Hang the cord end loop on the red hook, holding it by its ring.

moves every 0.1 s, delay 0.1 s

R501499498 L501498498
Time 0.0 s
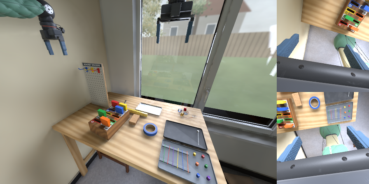C525 R535496369500600500595500469110e622463279 L372510408500600500595500469110e343478286

R503499498 L503498499
R505499496500501500500 L506498500500501500500 B500501503
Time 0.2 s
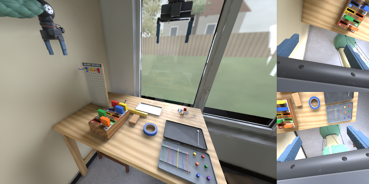C525 R535496369500600500595500469110e622463279 L373510408500600500595500469110e342478286

R509499495 L511498502 B501502506
R512498494500502500500 L515498503500502500500 B501503508
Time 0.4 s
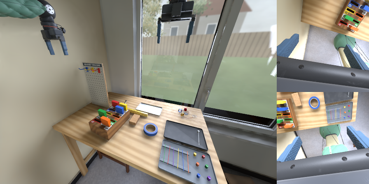C525 R536496369500600500595500468110e622464278 L374510408500600500595500468110e343477287

R517498493500502500500 L520499505500502500500 B501504511
R521499491500503500500e510503494 L524499506500503500500 B501505514
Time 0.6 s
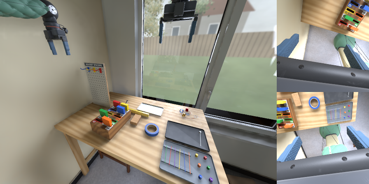C525 R539495368500600500594500467110e624464277 L377510410500600499594500467110e344477288

R523499488500503500500e512503491 L528498507501503500500 B502506516
R525498486500504500500e514504490 L532497508501504500500 B502506518
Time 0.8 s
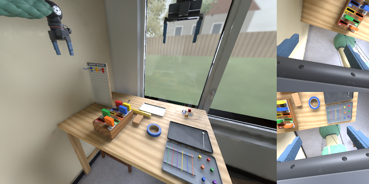C525 R543496366500600500594500465110e627464274 L382510411500600499594500465110e347475290

R528498486500504500500e516506489 L535498509500504500500 B502507520
R531499485500504500500e518506487 L538498509500504500500 B502508522
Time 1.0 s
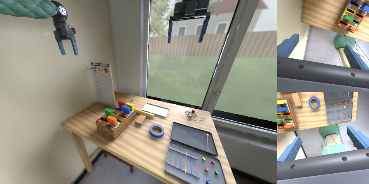C525 R548495364500600500593500462110e631465270 L389510413500600500593500463110e350473293

R532499484500505500500e518507486 L539498509500505500500 B503508522
R532498482500505500500e519507485 L542498509500505499500 B503508524
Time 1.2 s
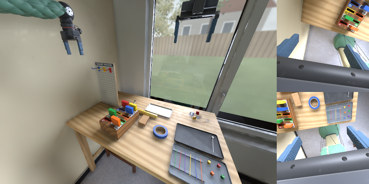C525 R554496361500600500592500460110e635466266 L396510416499600500592500460110e353471297

R532498481500505500500e519508484 L544498508500505500500 B503509525
R532498481500505500500e519508484 L543498507501505500500 B502509525
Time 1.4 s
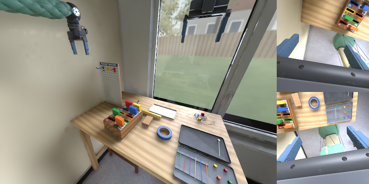C525 R561496358500600500590500456110e639467261 L405510418500600499590500457110e358469300

R532499480500505500500e519509483 L543498506501505500500 B502509524
R532499479500505500500e518509483 L543498505500505499500 B503509524
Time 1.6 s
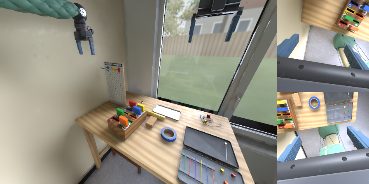C525 R567496354500600500588500453110e644468256 L414510420499600500588500453110e362467303

R529498479500505500500e516509484 L541498504500505499500 B503508523
R528498481500504500500e515509485 L539499505500504500500 B502508522
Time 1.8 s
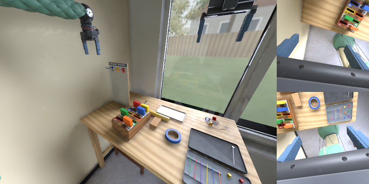C525 R573496350500600500587500450110e648470252 L422510421500600500587500450110e367465307

R526499482500504500500e514509487 L537499504500504500500 B502507520
R523499483500504500500e512508488 L533498502500504500500 B502506518
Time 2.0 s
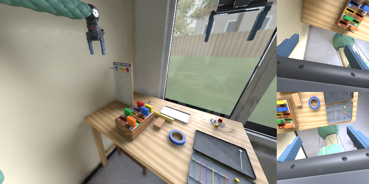C525 R579495347500600500585500448110e651472247 L430510422499600500585500448110e371463309

R521499484500504500500 L530498500501504500500 B502506518
R518499485 L525498500 B502506515
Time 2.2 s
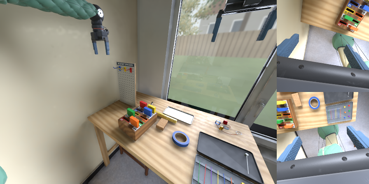C525 R583496344500600500583500445110e654473243 L437510423499600499584500445110e375462312

R513498488500502500500 L520498500500502499500 B501504511
R511498491500502500500 L517498500500502499500 B501503509
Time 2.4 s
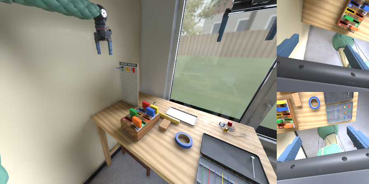C525 R586495341500600500583500444110e656475241 L441510424499600500583500444110e377461313

R509499493 L512499499 B501502507
R506499495 L507498498
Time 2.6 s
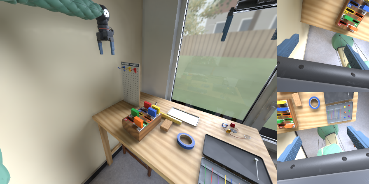C525 R588495340500600500582500443110e657476239 L444510424500600500582500443110e379461314

hold
hold
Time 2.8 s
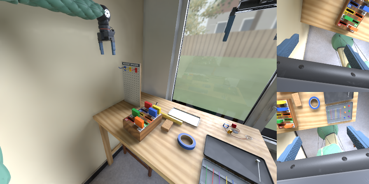C525 R589495340500600500582500443110e658477239 L445510424500600500582500443110e379461314

hold
R500499498
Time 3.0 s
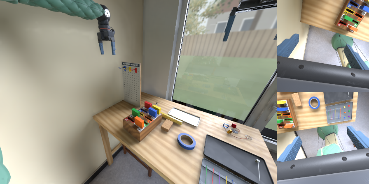C525 R589495339500600500582500443110e658477239 L445510424500600500582500443110e379460314

hold
hold
R504502499 L498494495e501504507
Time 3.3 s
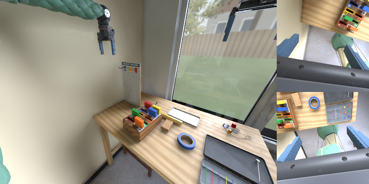C525 R589495340500600500582500443110e658477239 L445510424500600500582500443110e379461314

R508507500 L496488491e495507506
R516515502500501500500 L491478485e485513505
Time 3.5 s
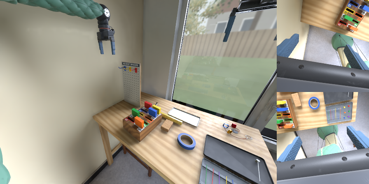C525 R590496340500600500582500443110e658477239 L444509423500600500582500443110e378461314

R522521504500502500500 L487470479e480516504
R530529507500504500500 L483462474e483510496
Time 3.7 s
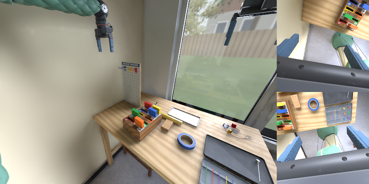C525 R593500341500600500581500442110e660479239 L442504420500600500582500443110e374463314

R536535509500505500500 L481456471
R540538509500506500500e517524500 L482454469
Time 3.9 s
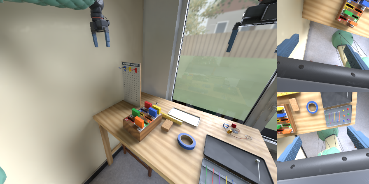C525 R600507343500600500580500439110e663482238 L439496415500600500582500443110e369465312

R541538508501506500500e516523499 L482454469
R540539509501506500500e515523500 L483458471
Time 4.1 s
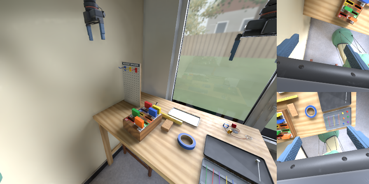C525 R608515345500600500577500436110e667488237 L435487409500600500582500443110e367464307

R539539510500506500500e514523501 L483463475
R539538510500506500500e513523501 L487473482
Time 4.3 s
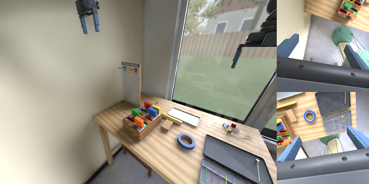C525 R616523347499600500574500433110e670492236 L431479403500600500582500443110e364463303

R539539511500505499500e512522502 L491482488
R540539510500506499500e511522502 L496491494
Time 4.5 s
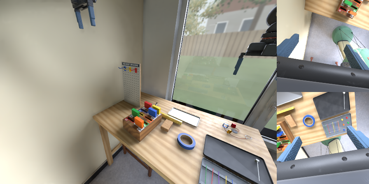C525 R624531350499600500571500430110e673497235 L428474400501600500582500443110e364463300

R538538510500506500500e510520502 L499496497
R539538509501506500500e509520502
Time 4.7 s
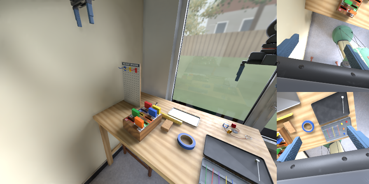C525 R632540352500600499568500427110e675502235 L428473400500600500582500443110e363462299

R539539510501506500491e508519504
R539538509501506499500e507519505
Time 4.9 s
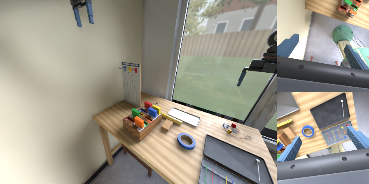C525 R641548354499600500565500424110e677506234 L428473399500600500582500443110e363462299

R538538509500506499482e506517507
R538538510500506500500e506518508
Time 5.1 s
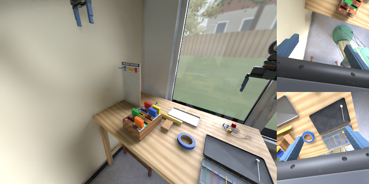C525 R649556356500600500562500421093e679510233 L428472399500600500582500443110e363462299

R539539510500506500491e505517510
R539539510501506500500
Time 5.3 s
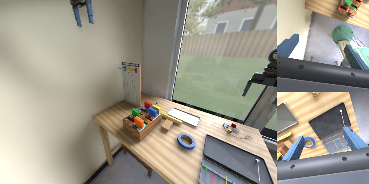C525 R657564359499600500558500419084e681514234 L428473399500600500582500443110e363462299

R539538510501506499490e507526512
R538540510500506499500e507529513
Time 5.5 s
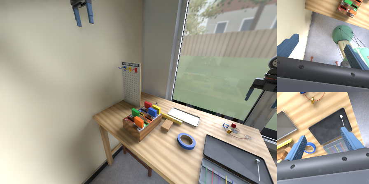C525 R665573361499600500555501416074e682517234 L428473399500600500582500443110e363462299

R537540509500506499491e504522515
R535541509501506500500e501515516
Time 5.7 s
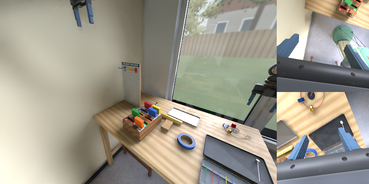C525 R673581363500600500551500414065e684523236 L428473399500600500582500443110e363462299

R534542509501506500491
R532543509501506499500
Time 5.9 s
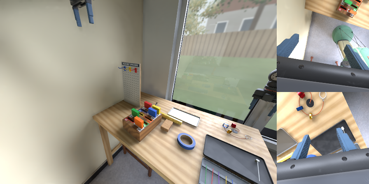C525 R680590365499600500547500412056e684526238 L428473399500600500582500443110e363462298

R530544508500506499491
R528547507500506499500e499516521
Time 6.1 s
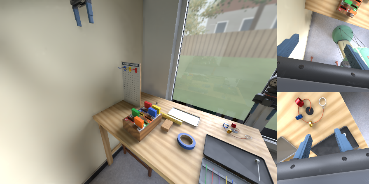C525 R687599367500600500543500410047e685530240 L428472399500600500582500443110e363462298

R524548506500505500500e499518521
R520549505501505500500e501528519
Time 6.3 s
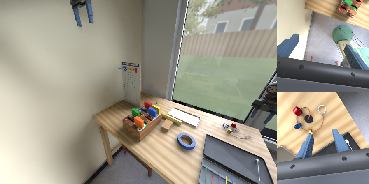C525 R693610369500600500540500408046e685533243 L428473399500600500582500443110e363462298

R516549504501505499500e501531518
R511544503501505499500e499523517
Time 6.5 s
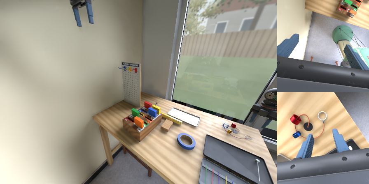C525 R697620370499600500536500407046e685538245 L428473399500600500582500443110e363462298

R506536502
R502524500
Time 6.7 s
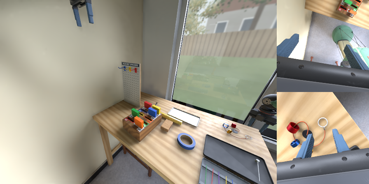C525 R699630370500600500533500406046e685543247 L428473399500600500582500443110e363462298

R499514499500501500500
R498505500
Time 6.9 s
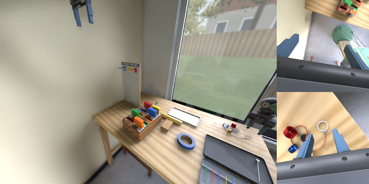C525 R700635370500600500533500406046e685545248 L428473399500600500582500443110e363462298

hold
hold
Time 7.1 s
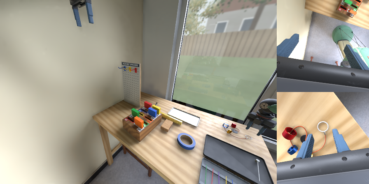C525 R700636371499600500532500405046e685546249 L428473399500600500582500443110e363462298

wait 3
R498496498 L497499498
R498495498
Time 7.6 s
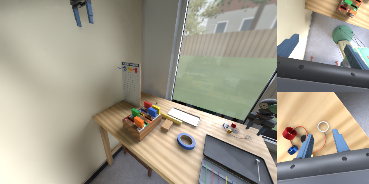C525 R700636371500600500532500405046e685546249 L428473399500600500582500443110e363462298

L497498498
hold
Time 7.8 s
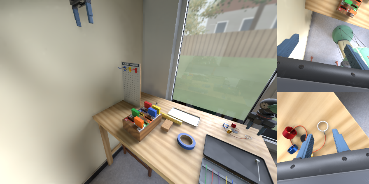C525 R700635370500600500532500405046e685546248 L428473399500600500582500443110e362462298

hold
hold
R499501499
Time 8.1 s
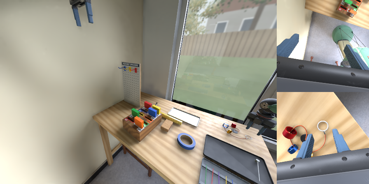C525 R700635370500600500532500405046e685546248 L427472399500600500582500443110e363462298

R499506499
R499513499500499499500
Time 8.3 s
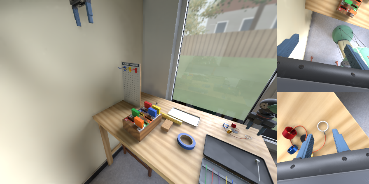C525 R700636370500600500532500405046e685546248 L427472399500600500582500443110e363462298

R499519499
R499523499500498500500
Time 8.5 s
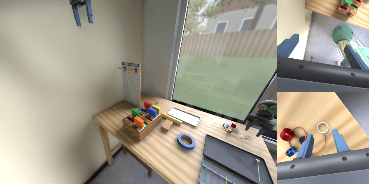C525 R700640370500600500533500406046e685547249 L427472399500600500582500443110e363462298

R499523499
R499518500
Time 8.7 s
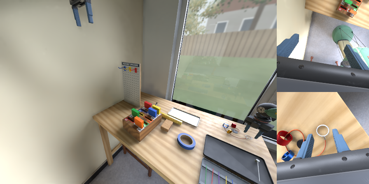C525 R700645370500600500534500406046e685549250 L427472399500600500582500443110e363462298

R499512499 L498499498
R499505499
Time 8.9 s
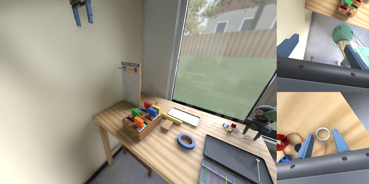C525 R699649371500600500534500406046e685551251 L427472399500600500582500443110e362462298

hold
R498500499
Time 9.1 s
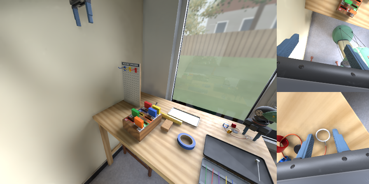C525 R700650370500600500534500406046e685552251 L427472399500600500582500443110e362462298

R498500499500500500460
R498500499500500500460
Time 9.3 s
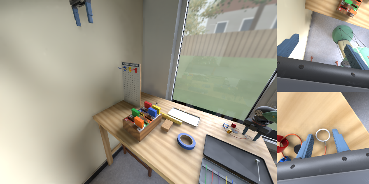C525 R700650371500600500534500406046e685552251 L427472399500600500582500443110e363462298

R499500499500500500460
R499501499501500500490
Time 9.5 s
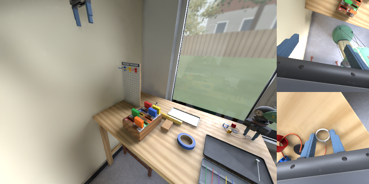C525 R699650371500600500534500406034e685552251 L427472399500600500582500443110e363462298

R499500499500500500490
R499500499500500500490
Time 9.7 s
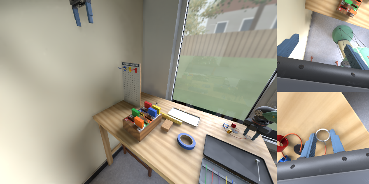C525 R700650371500600500535500406034e685552251 L427472399500600500582500443110e363462298

hold
hold
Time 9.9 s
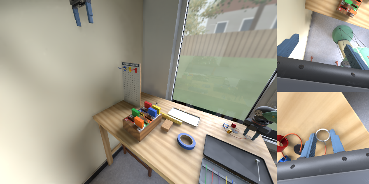C525 R699650371500600500535500406034e685552251 L427472399500600500582500443110e363462298

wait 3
R499495499e497497509
R499488499
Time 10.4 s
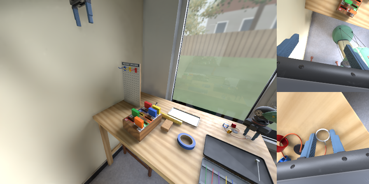C525 R700650371500600500535500406034e685552251 L427472399500600500582500443110e363462298

R499474501502499499500
R498462503503498497500
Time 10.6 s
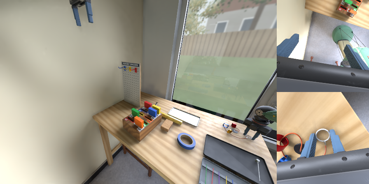C525 R699648370500600500535500406034e685550251 L427472399500600500582500443110e363462298

R496452506505498496500
R493446510506497495500
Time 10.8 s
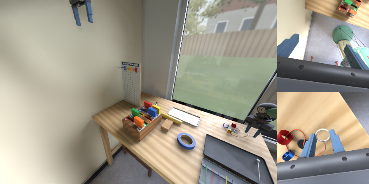C525 R699641371502600502536502407034e685548248 L427472399500600500582500443110e363462298

R493443513507496494500e498482500
R493443515507495493500e496479504
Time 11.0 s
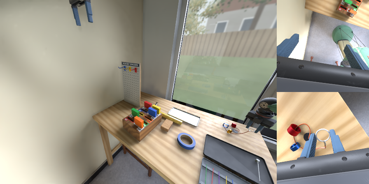C525 R698630373505600507538505407034e686544246 L427472399500600500582500443110e363462298

R493445515506496494500
R492444514506496494500
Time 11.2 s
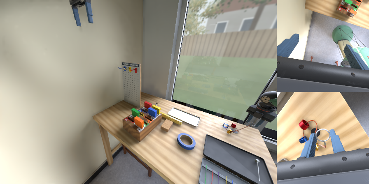C525 R697620376509599512541507409034e685540245 L427472399500600500582500443110e363462298

R492443514507496494500
R492442514507496493500e495481505
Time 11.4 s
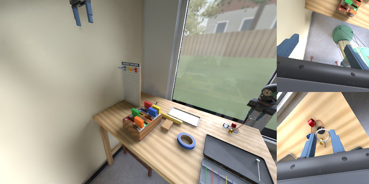C525 R696608379513598516544509411034e685536244 L427472399500600500582500443110e363462298

R492443513507496493500e494480507
R492443512506496493500e494482506
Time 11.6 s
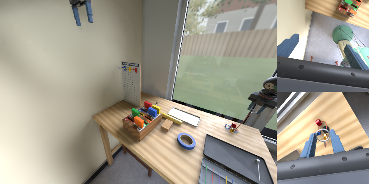C525 R694597383517596522547512413034e684533243 L427472399500600500582500443110e363462298

R494442509507496493500e494482505
R495443506506496493500
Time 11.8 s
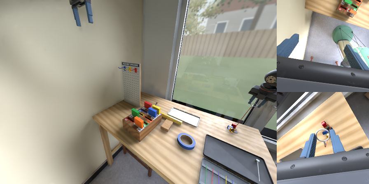C525 R693585385521594527550513414034e684529243 L427472399500600500582500443110e363462298

R497446502506497493500
R498455500505498494500
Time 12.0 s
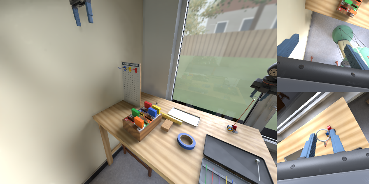C525 R692574387525592532553515417034e683525242 L427472399500600500582500443110e363462298

R499465499503498496500
R499475499
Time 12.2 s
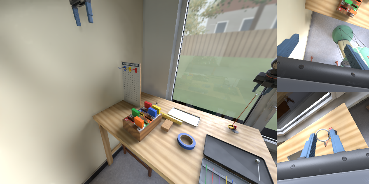C525 R692564387528589536555515418034e683523240 L427472399500600500582500443110e363462298

R499483499
R499488499501500500500
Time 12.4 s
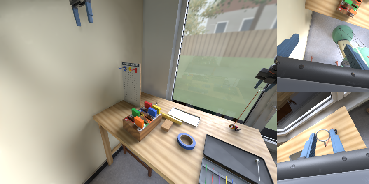C525 R692559387529588537556515419034e682522240 L427472399500600500582500443110e363462298

R499493499
hold
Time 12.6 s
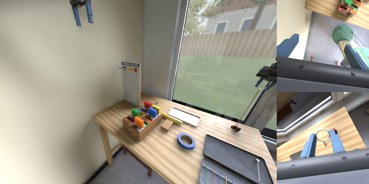C525 R692557387529588537557515419034e682521240 L427472399500600500582500443110e363462298

hold
hold
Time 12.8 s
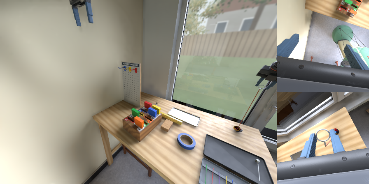C525 R692556387529588537557516419034e682521240 L427472399500600500582500443110e363462298

hold
hold
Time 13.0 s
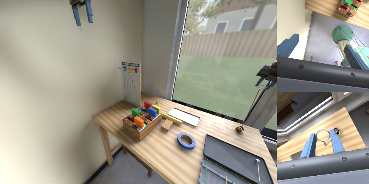C525 R692556387529588537556516419034e682521240 L427472399500600500582500443110e363462298

hold
hold
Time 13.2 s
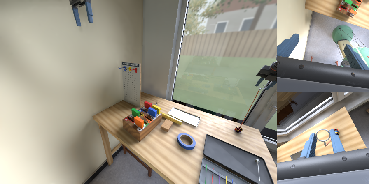C525 R692556387529588537556516419034e682521240 L427472399500600500582500443110e363462298

hold
hold
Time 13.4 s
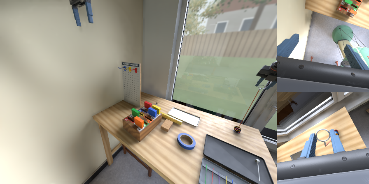C525 R692556387529588537556516419034e682521240 L427472399500600500582500443110e363462298

hold
R499495499
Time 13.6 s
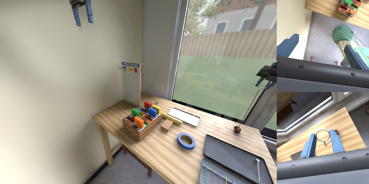C525 R692556387529588537556516419034e682521240 L427472399500600500582500443110e363462298

R499492499500500499500
R497486499501499498500
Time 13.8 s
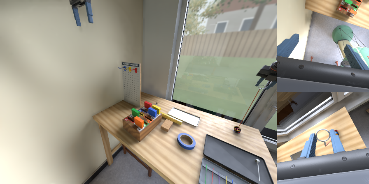C525 R692556387529588537556516419034e682521240 L427472399500600500582500443110e363462298

R494480500502499498500e496491506
R490473501502499497500e494488507
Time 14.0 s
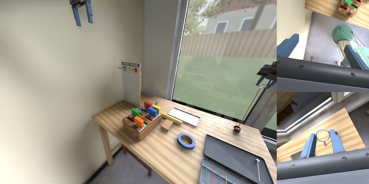C525 R692554387530588538557515419034e682520240 L427472399500600500582500443110e363462298

R486467502503499497500e493487510
R481467504503498497500e493488511
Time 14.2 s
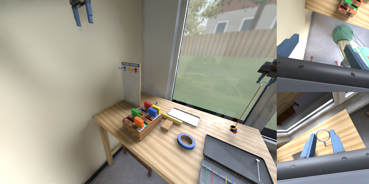C525 R690549387531587539558516420034e681518240 L427472399500600500582500443110e362462298

R477468505502498497500e492486513
R473474507502499496500e491486515
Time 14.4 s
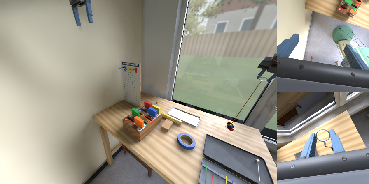C525 R687542388532585542559516421034e680515240 L427472399500600500582500443110e363462298

R469477508503499496500e491487515
R464482509503498497500e491489517
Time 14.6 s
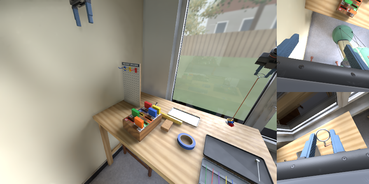C525 R682537390534584543560516422034e678513242 L427472399500600500582500443110e363462298

R459484509502498497500e489487519
R455485510502499497500e487486522
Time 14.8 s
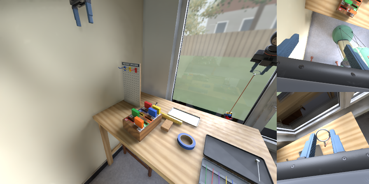C525 R675534392535582545562516423034e677510244 L427472399500600500582500443110e363462298

R451484512503499497500e485484525
R447484514503498497500e483483527
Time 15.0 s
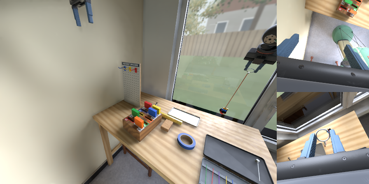C525 R666531394537580546562515423034e675507246 L427472399500600500582500443110e363462298

R446484514502498497500e481482529
R444484514502498497500e479482531
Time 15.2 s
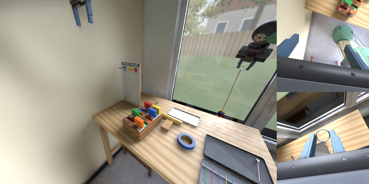C525 R656528397538579549564516424034e672503250 L427472399500600500582500443110e363462298

R447484513503499497500e478482530
R447484513503499497500e476482531
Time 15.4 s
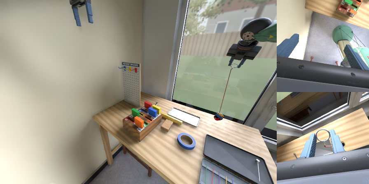C525 R644525400539577550565515426034e668499255 L427472399500600500582500443110e363462298

R446483513503498496500e474482532
R446484513502498497500e472482532
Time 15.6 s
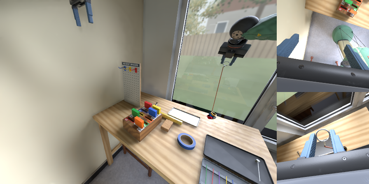C525 R633522403541575552566515426034e664495260 L427472399500600500582500443110e363462298

R447484513502498497500
R447484514503499497500
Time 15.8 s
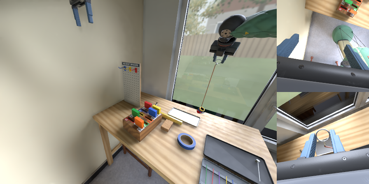C525 R622519406542573553567514427034e659491265 L427473399500600500582500443110e363462298

R447484513503499497500
R448485513503499497500
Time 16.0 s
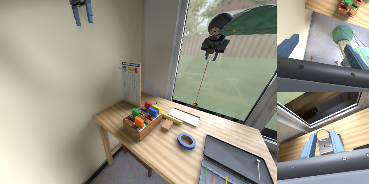C525 R611516410543571555568514428034e653487271 L427472399500600500582500443110e363462298

R447484513503498496500e463484531
R448486513502498496500e460484531
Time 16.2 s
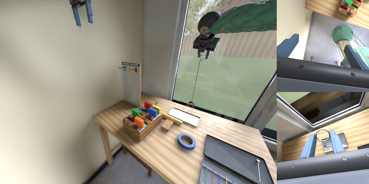C525 R600513413544569557569514429034e647484276 L427473399500600500582500443110e363462298

R447485513502499497500
R447488513503499497500
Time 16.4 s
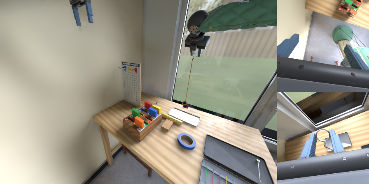C525 R589510416546567558570513430034e639479281 L428472399500600500582500443110e363462297

R446488513503499496500
R447490513503498496500
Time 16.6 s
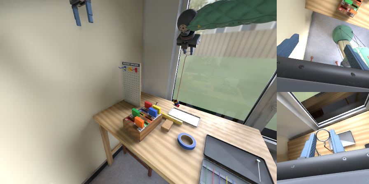C525 R578508419547565560571512430034e631477286 L428472399500600500582500443110e364462298

R446491513503498497500e453492530
R447493513503499497500
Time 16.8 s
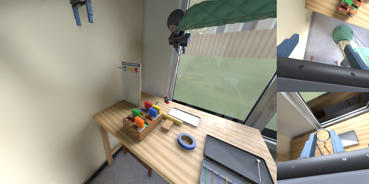C525 R567506422548563561572512431034e623475291 L428472399500600500582500443110e364462297

R447492513502499497500
R445494513502499496500
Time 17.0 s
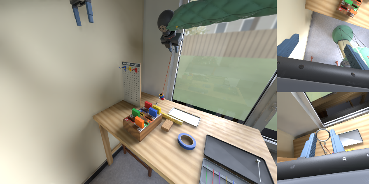C525 R556505425549561563573511432034e614472295 L428473399500600500582500443110e364462297

R446495513503499496500
R445497513503499496500
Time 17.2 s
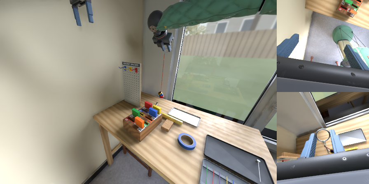C525 R544504428550559563573510433034e605471300 L428472398500600500582500443110e364462297

R447497513503499497500
R448500513503498497500
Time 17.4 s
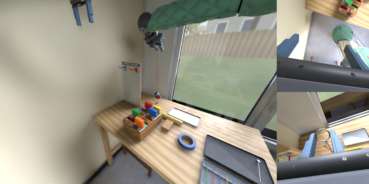C525 R533503431552556565574509433034e595471305 L428473398500600500582500443110e365462297

R448503512503498496500
R451506511502499496500
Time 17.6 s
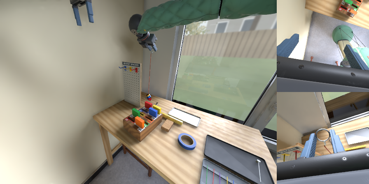C525 R522503434552554566575509434034e585472309 L428473398500600500582500443110e365462297

R452510511502499496500
R455514511503499497500e449517520
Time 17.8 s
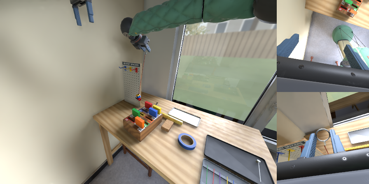C525 R511505437553551567575507435034e575473312 L428472398500600500582500443110e365462297

R457518510503499497500e450519519
R460521509503499496500
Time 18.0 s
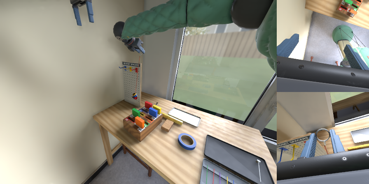C525 R502508440554549568576506435034e566475315 L429472398500600500582500443110e365462297

R463524508502498496500
R468524507502498496500
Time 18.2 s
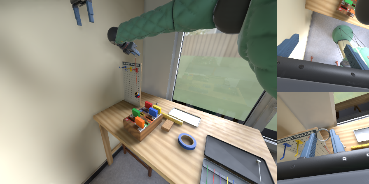C525 R493513442555546569576505436034e558478318 L429472398500600500582500443110e365461297

R472523506503499497500
R476524504503499497500
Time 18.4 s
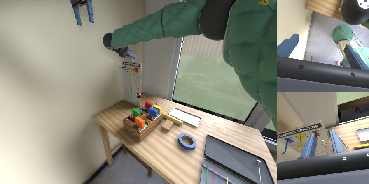C525 R486518444555544571577504437034e551481320 L429472398500600500582500443110e366461297

R480523503502499496500e475529517
R485521502502499496500e483534520
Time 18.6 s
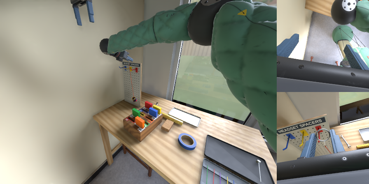C525 R481523445556541572578504437034e546484322 L429472398500600500582500443110e366461297

R488519502502500497500e487536521
R491515501502500497500e488532517
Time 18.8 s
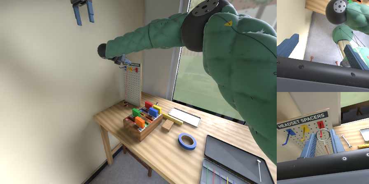C525 R477528446557539573578502438034e544489325 L429472398500600500582500443110e366461297

R493511500502499497500e488526514
R494508498502499498500e491523512
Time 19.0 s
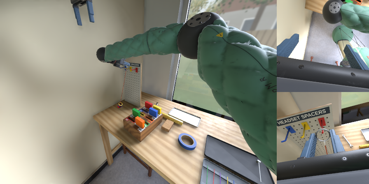C525 R475532447558537573578501438034e543494327 L429472398500600500582500443110e366461297

R497503498e492520511
R499501498501500499500e492516508
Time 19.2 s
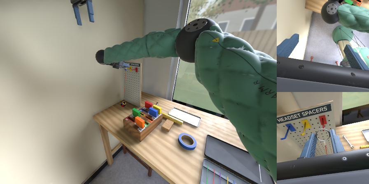C525 R474534447558535574579501438034e543497329 L429472398500600500582500443110e366461297

hold
hold
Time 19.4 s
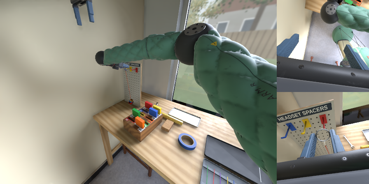C525 R473535447558534574579501438034e543498330 L429472398500600500582500443110e366461297

hold
hold
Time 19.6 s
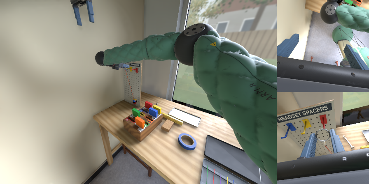C525 R473535447558534574579500438034e543498330 L429473398500600500582500443110e366461297

hold
R503498497
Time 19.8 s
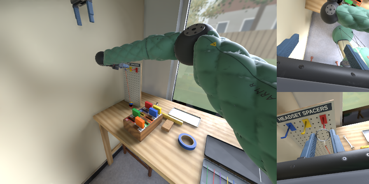C525 R473535447558534574579500438034e543498330 L429473398500600500582500443110e366461297

hold
hold
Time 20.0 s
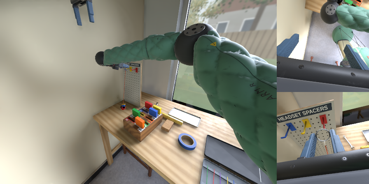C525 R473535447558534574579500438034e543498330 L429473398500600500582500443110e366461297

hold
hold
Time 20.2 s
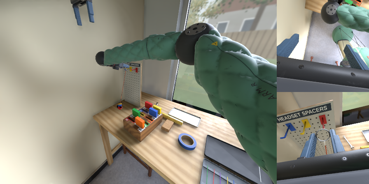C525 R474535447558534574579500438034e544498330 L429473398500600500582500443110e366461297

hold
hold
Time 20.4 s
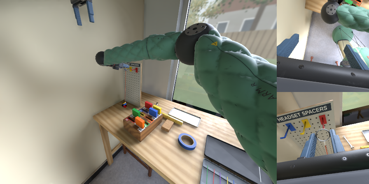C525 R474535447558534574579500438034e543498330 L429473398500600500582500443110e366461297

hold
hold
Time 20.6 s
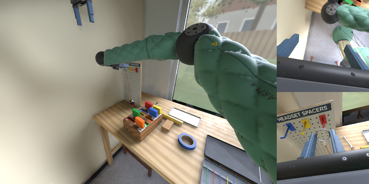C525 R474535447558534574579500438034e543498330 L429473398500600500582500443110e366461297

hold
hold
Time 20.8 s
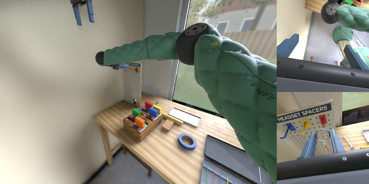C525 R474535447558534574579500438034e543498330 L429473398500600500582500443110e366461297

hold
hold
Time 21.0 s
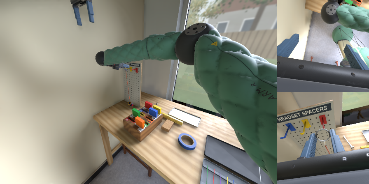C525 R474535447558534574579500438034e543498330 L429473398500600500582500443110e366461297

hold
hold
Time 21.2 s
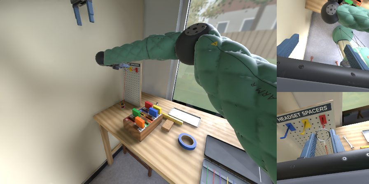C525 R474535447558534574579500438034e543498330 L429473398500600500582500443110e366461297

hold
hold
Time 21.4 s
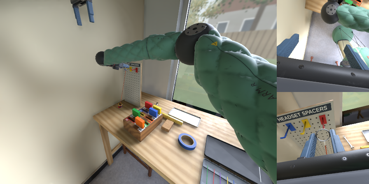C525 R474535447558534574579500438034e543498330 L429473398500600500582500443110e366461297

hold
R502499499
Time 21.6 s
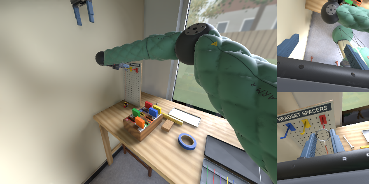C525 R474535447558534574579500438034e543498330 L429473398500600500582500443110e366461297

R504501501
R506504505
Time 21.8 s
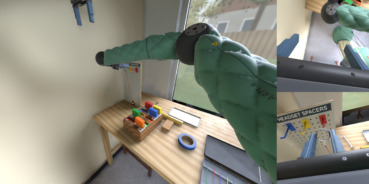C525 R474535447558534574579500438034e543498330 L429473398500600500582500443110e366461297

R508506508
R510508511
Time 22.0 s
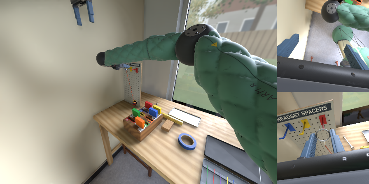C525 R475536448558534574579500438034e544499331 L429473398500600500582500443110e366461297

R511509512
R512509513
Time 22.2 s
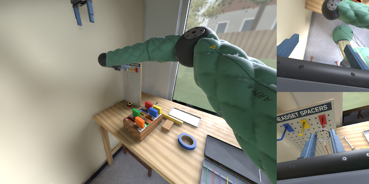C525 R476538451558534574579500438034e544501331 L429473398500600500582500443110e366461297

R512508513500500500500
R513508513
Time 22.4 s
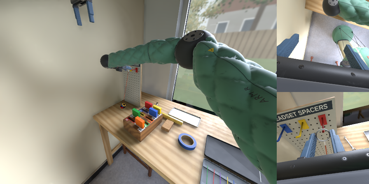C525 R479540454558534574579500438034e545502332 L429473398500600500582500443110e366461297

R513508512
R514508513
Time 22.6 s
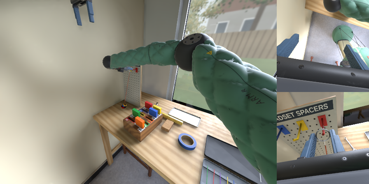C525 R481542457558534574579500438034e545504333 L429473398500600500582500443110e366461297

R513507513
R511506512
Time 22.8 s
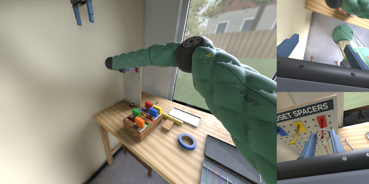C525 R484544460558534574578500438034e546506334 L429473398500600500582500443110e366461297

R510505509
R507504506
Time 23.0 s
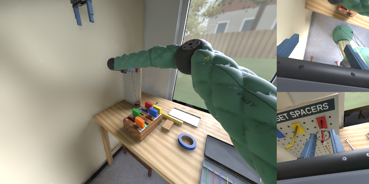C525 R486546463558534574578500438034e546508335 L429473398500600500582500443110e366461297

R505501503
R503499500
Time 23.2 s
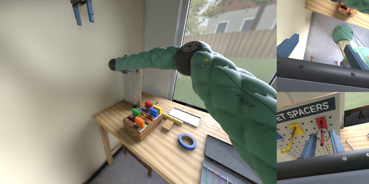C525 R487547464558534574579500438034e546509335 L429473398500600500582500443110e365461297

hold
hold
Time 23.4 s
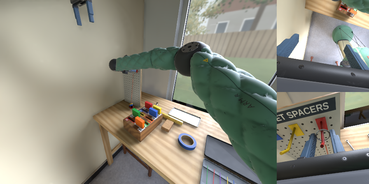C525 R488547465558534574579500438034e547509336 L429472398500600500582500443110e365461297

hold
hold
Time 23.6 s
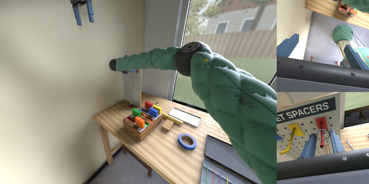C525 R488547465558534574579500438034e547509336 L429473398500600500582500443110e366461297

hold
hold
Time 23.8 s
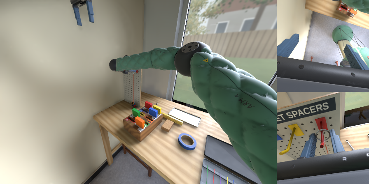C525 R488547465558534574579500438034e547509336 L429473398500600500582500443110e366461297

hold
R501499499500500500526
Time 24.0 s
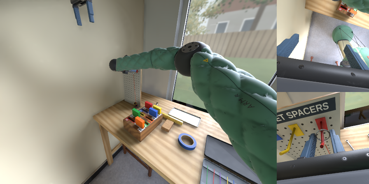C525 R488547465558534574579500438034e547509336 L429473398500600500582500443110e366461297

hold
hold
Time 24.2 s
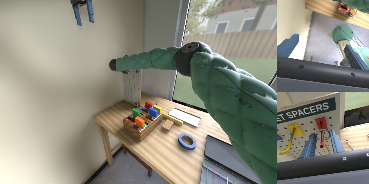C525 R488547465558534574579500438034e547509336 L429473398500600500582500443110e366461297

hold
R500497496
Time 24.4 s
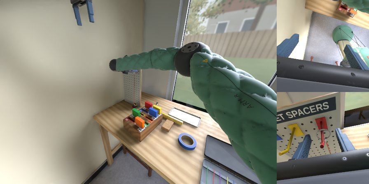C525 R488548465558534574579500438060e546510336 L429473398500600500582500443110e366461297

R497496492
R492496486
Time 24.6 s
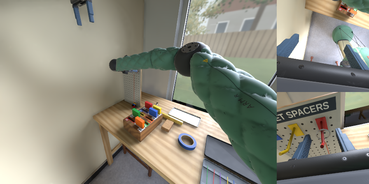C525 R488548465558534574579500438060e546509336 L429473398500600500582500443110e365461297

R486495479
R480494472
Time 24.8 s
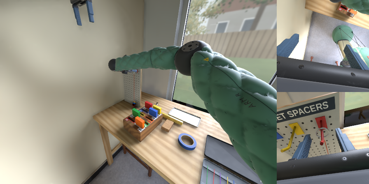C525 R486547463558534574579500438060e546508335 L429473398500600500582500443110e365461297

R475493465
R472493463
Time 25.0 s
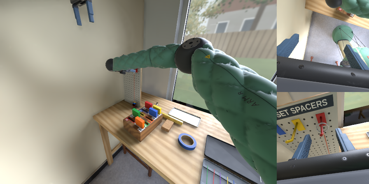C525 R482546458558534574579500438060e546506334 L429473398500600500582500443110e365461297

R475493466
R482495475
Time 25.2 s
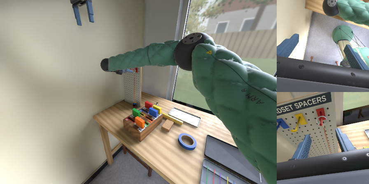C525 R476545450558534574579500438060e544503332 L429473398500600500582500443110e365461297

R488496482
R495497490
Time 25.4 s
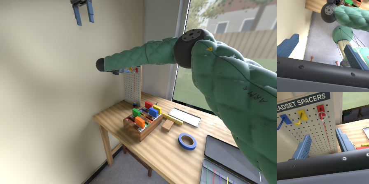C525 R472544445558533574579500438060e543501331 L429472398500600500582500443110e366461297

hold
hold
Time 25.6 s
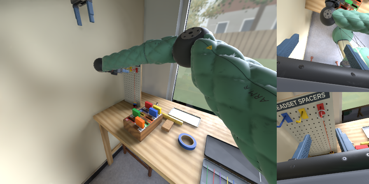C525 R470544443558534574579500438060e542500331 L429473398500600500582500443110e366461297

hold
hold
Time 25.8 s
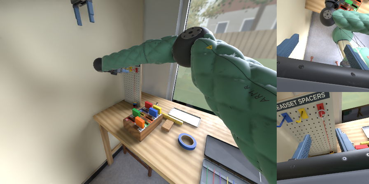C525 R470544443558534574579500438060e542500331 L429473398500600500582500443110e366461297

hold
hold
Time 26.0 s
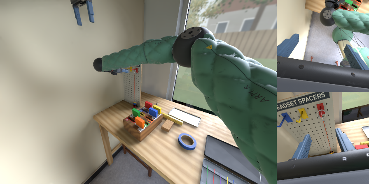C525 R470544443558534574579500438060e542500331 L429473398500600500582500443110e366461297

hold
hold
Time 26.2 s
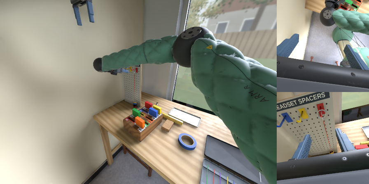C525 R470544443558534574579500438060e542500331 L429473398500600500582500443110e366461297

hold
hold
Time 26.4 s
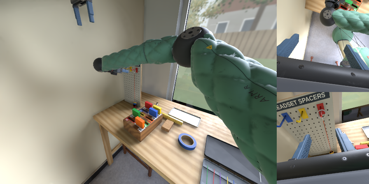C525 R470544443558534574579500438060e542500331 L429473398500600500582500443110e366461297

hold
hold
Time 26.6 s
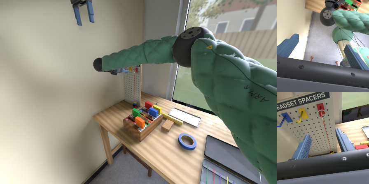C525 R470544443558534574579500438060e542500331 L429473398500600500582500443110e366461297

hold
hold
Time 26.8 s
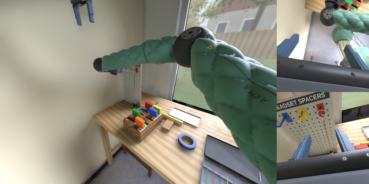C525 R470544443558534574579500438060e542500331 L429473398500600500582500443110e366461297

hold
hold
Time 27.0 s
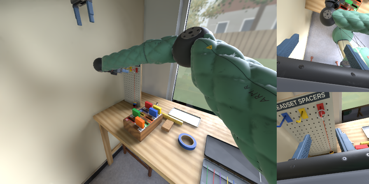C525 R470544443558534574579500438060e542500331 L429473398500600500582500443110e366461297

done
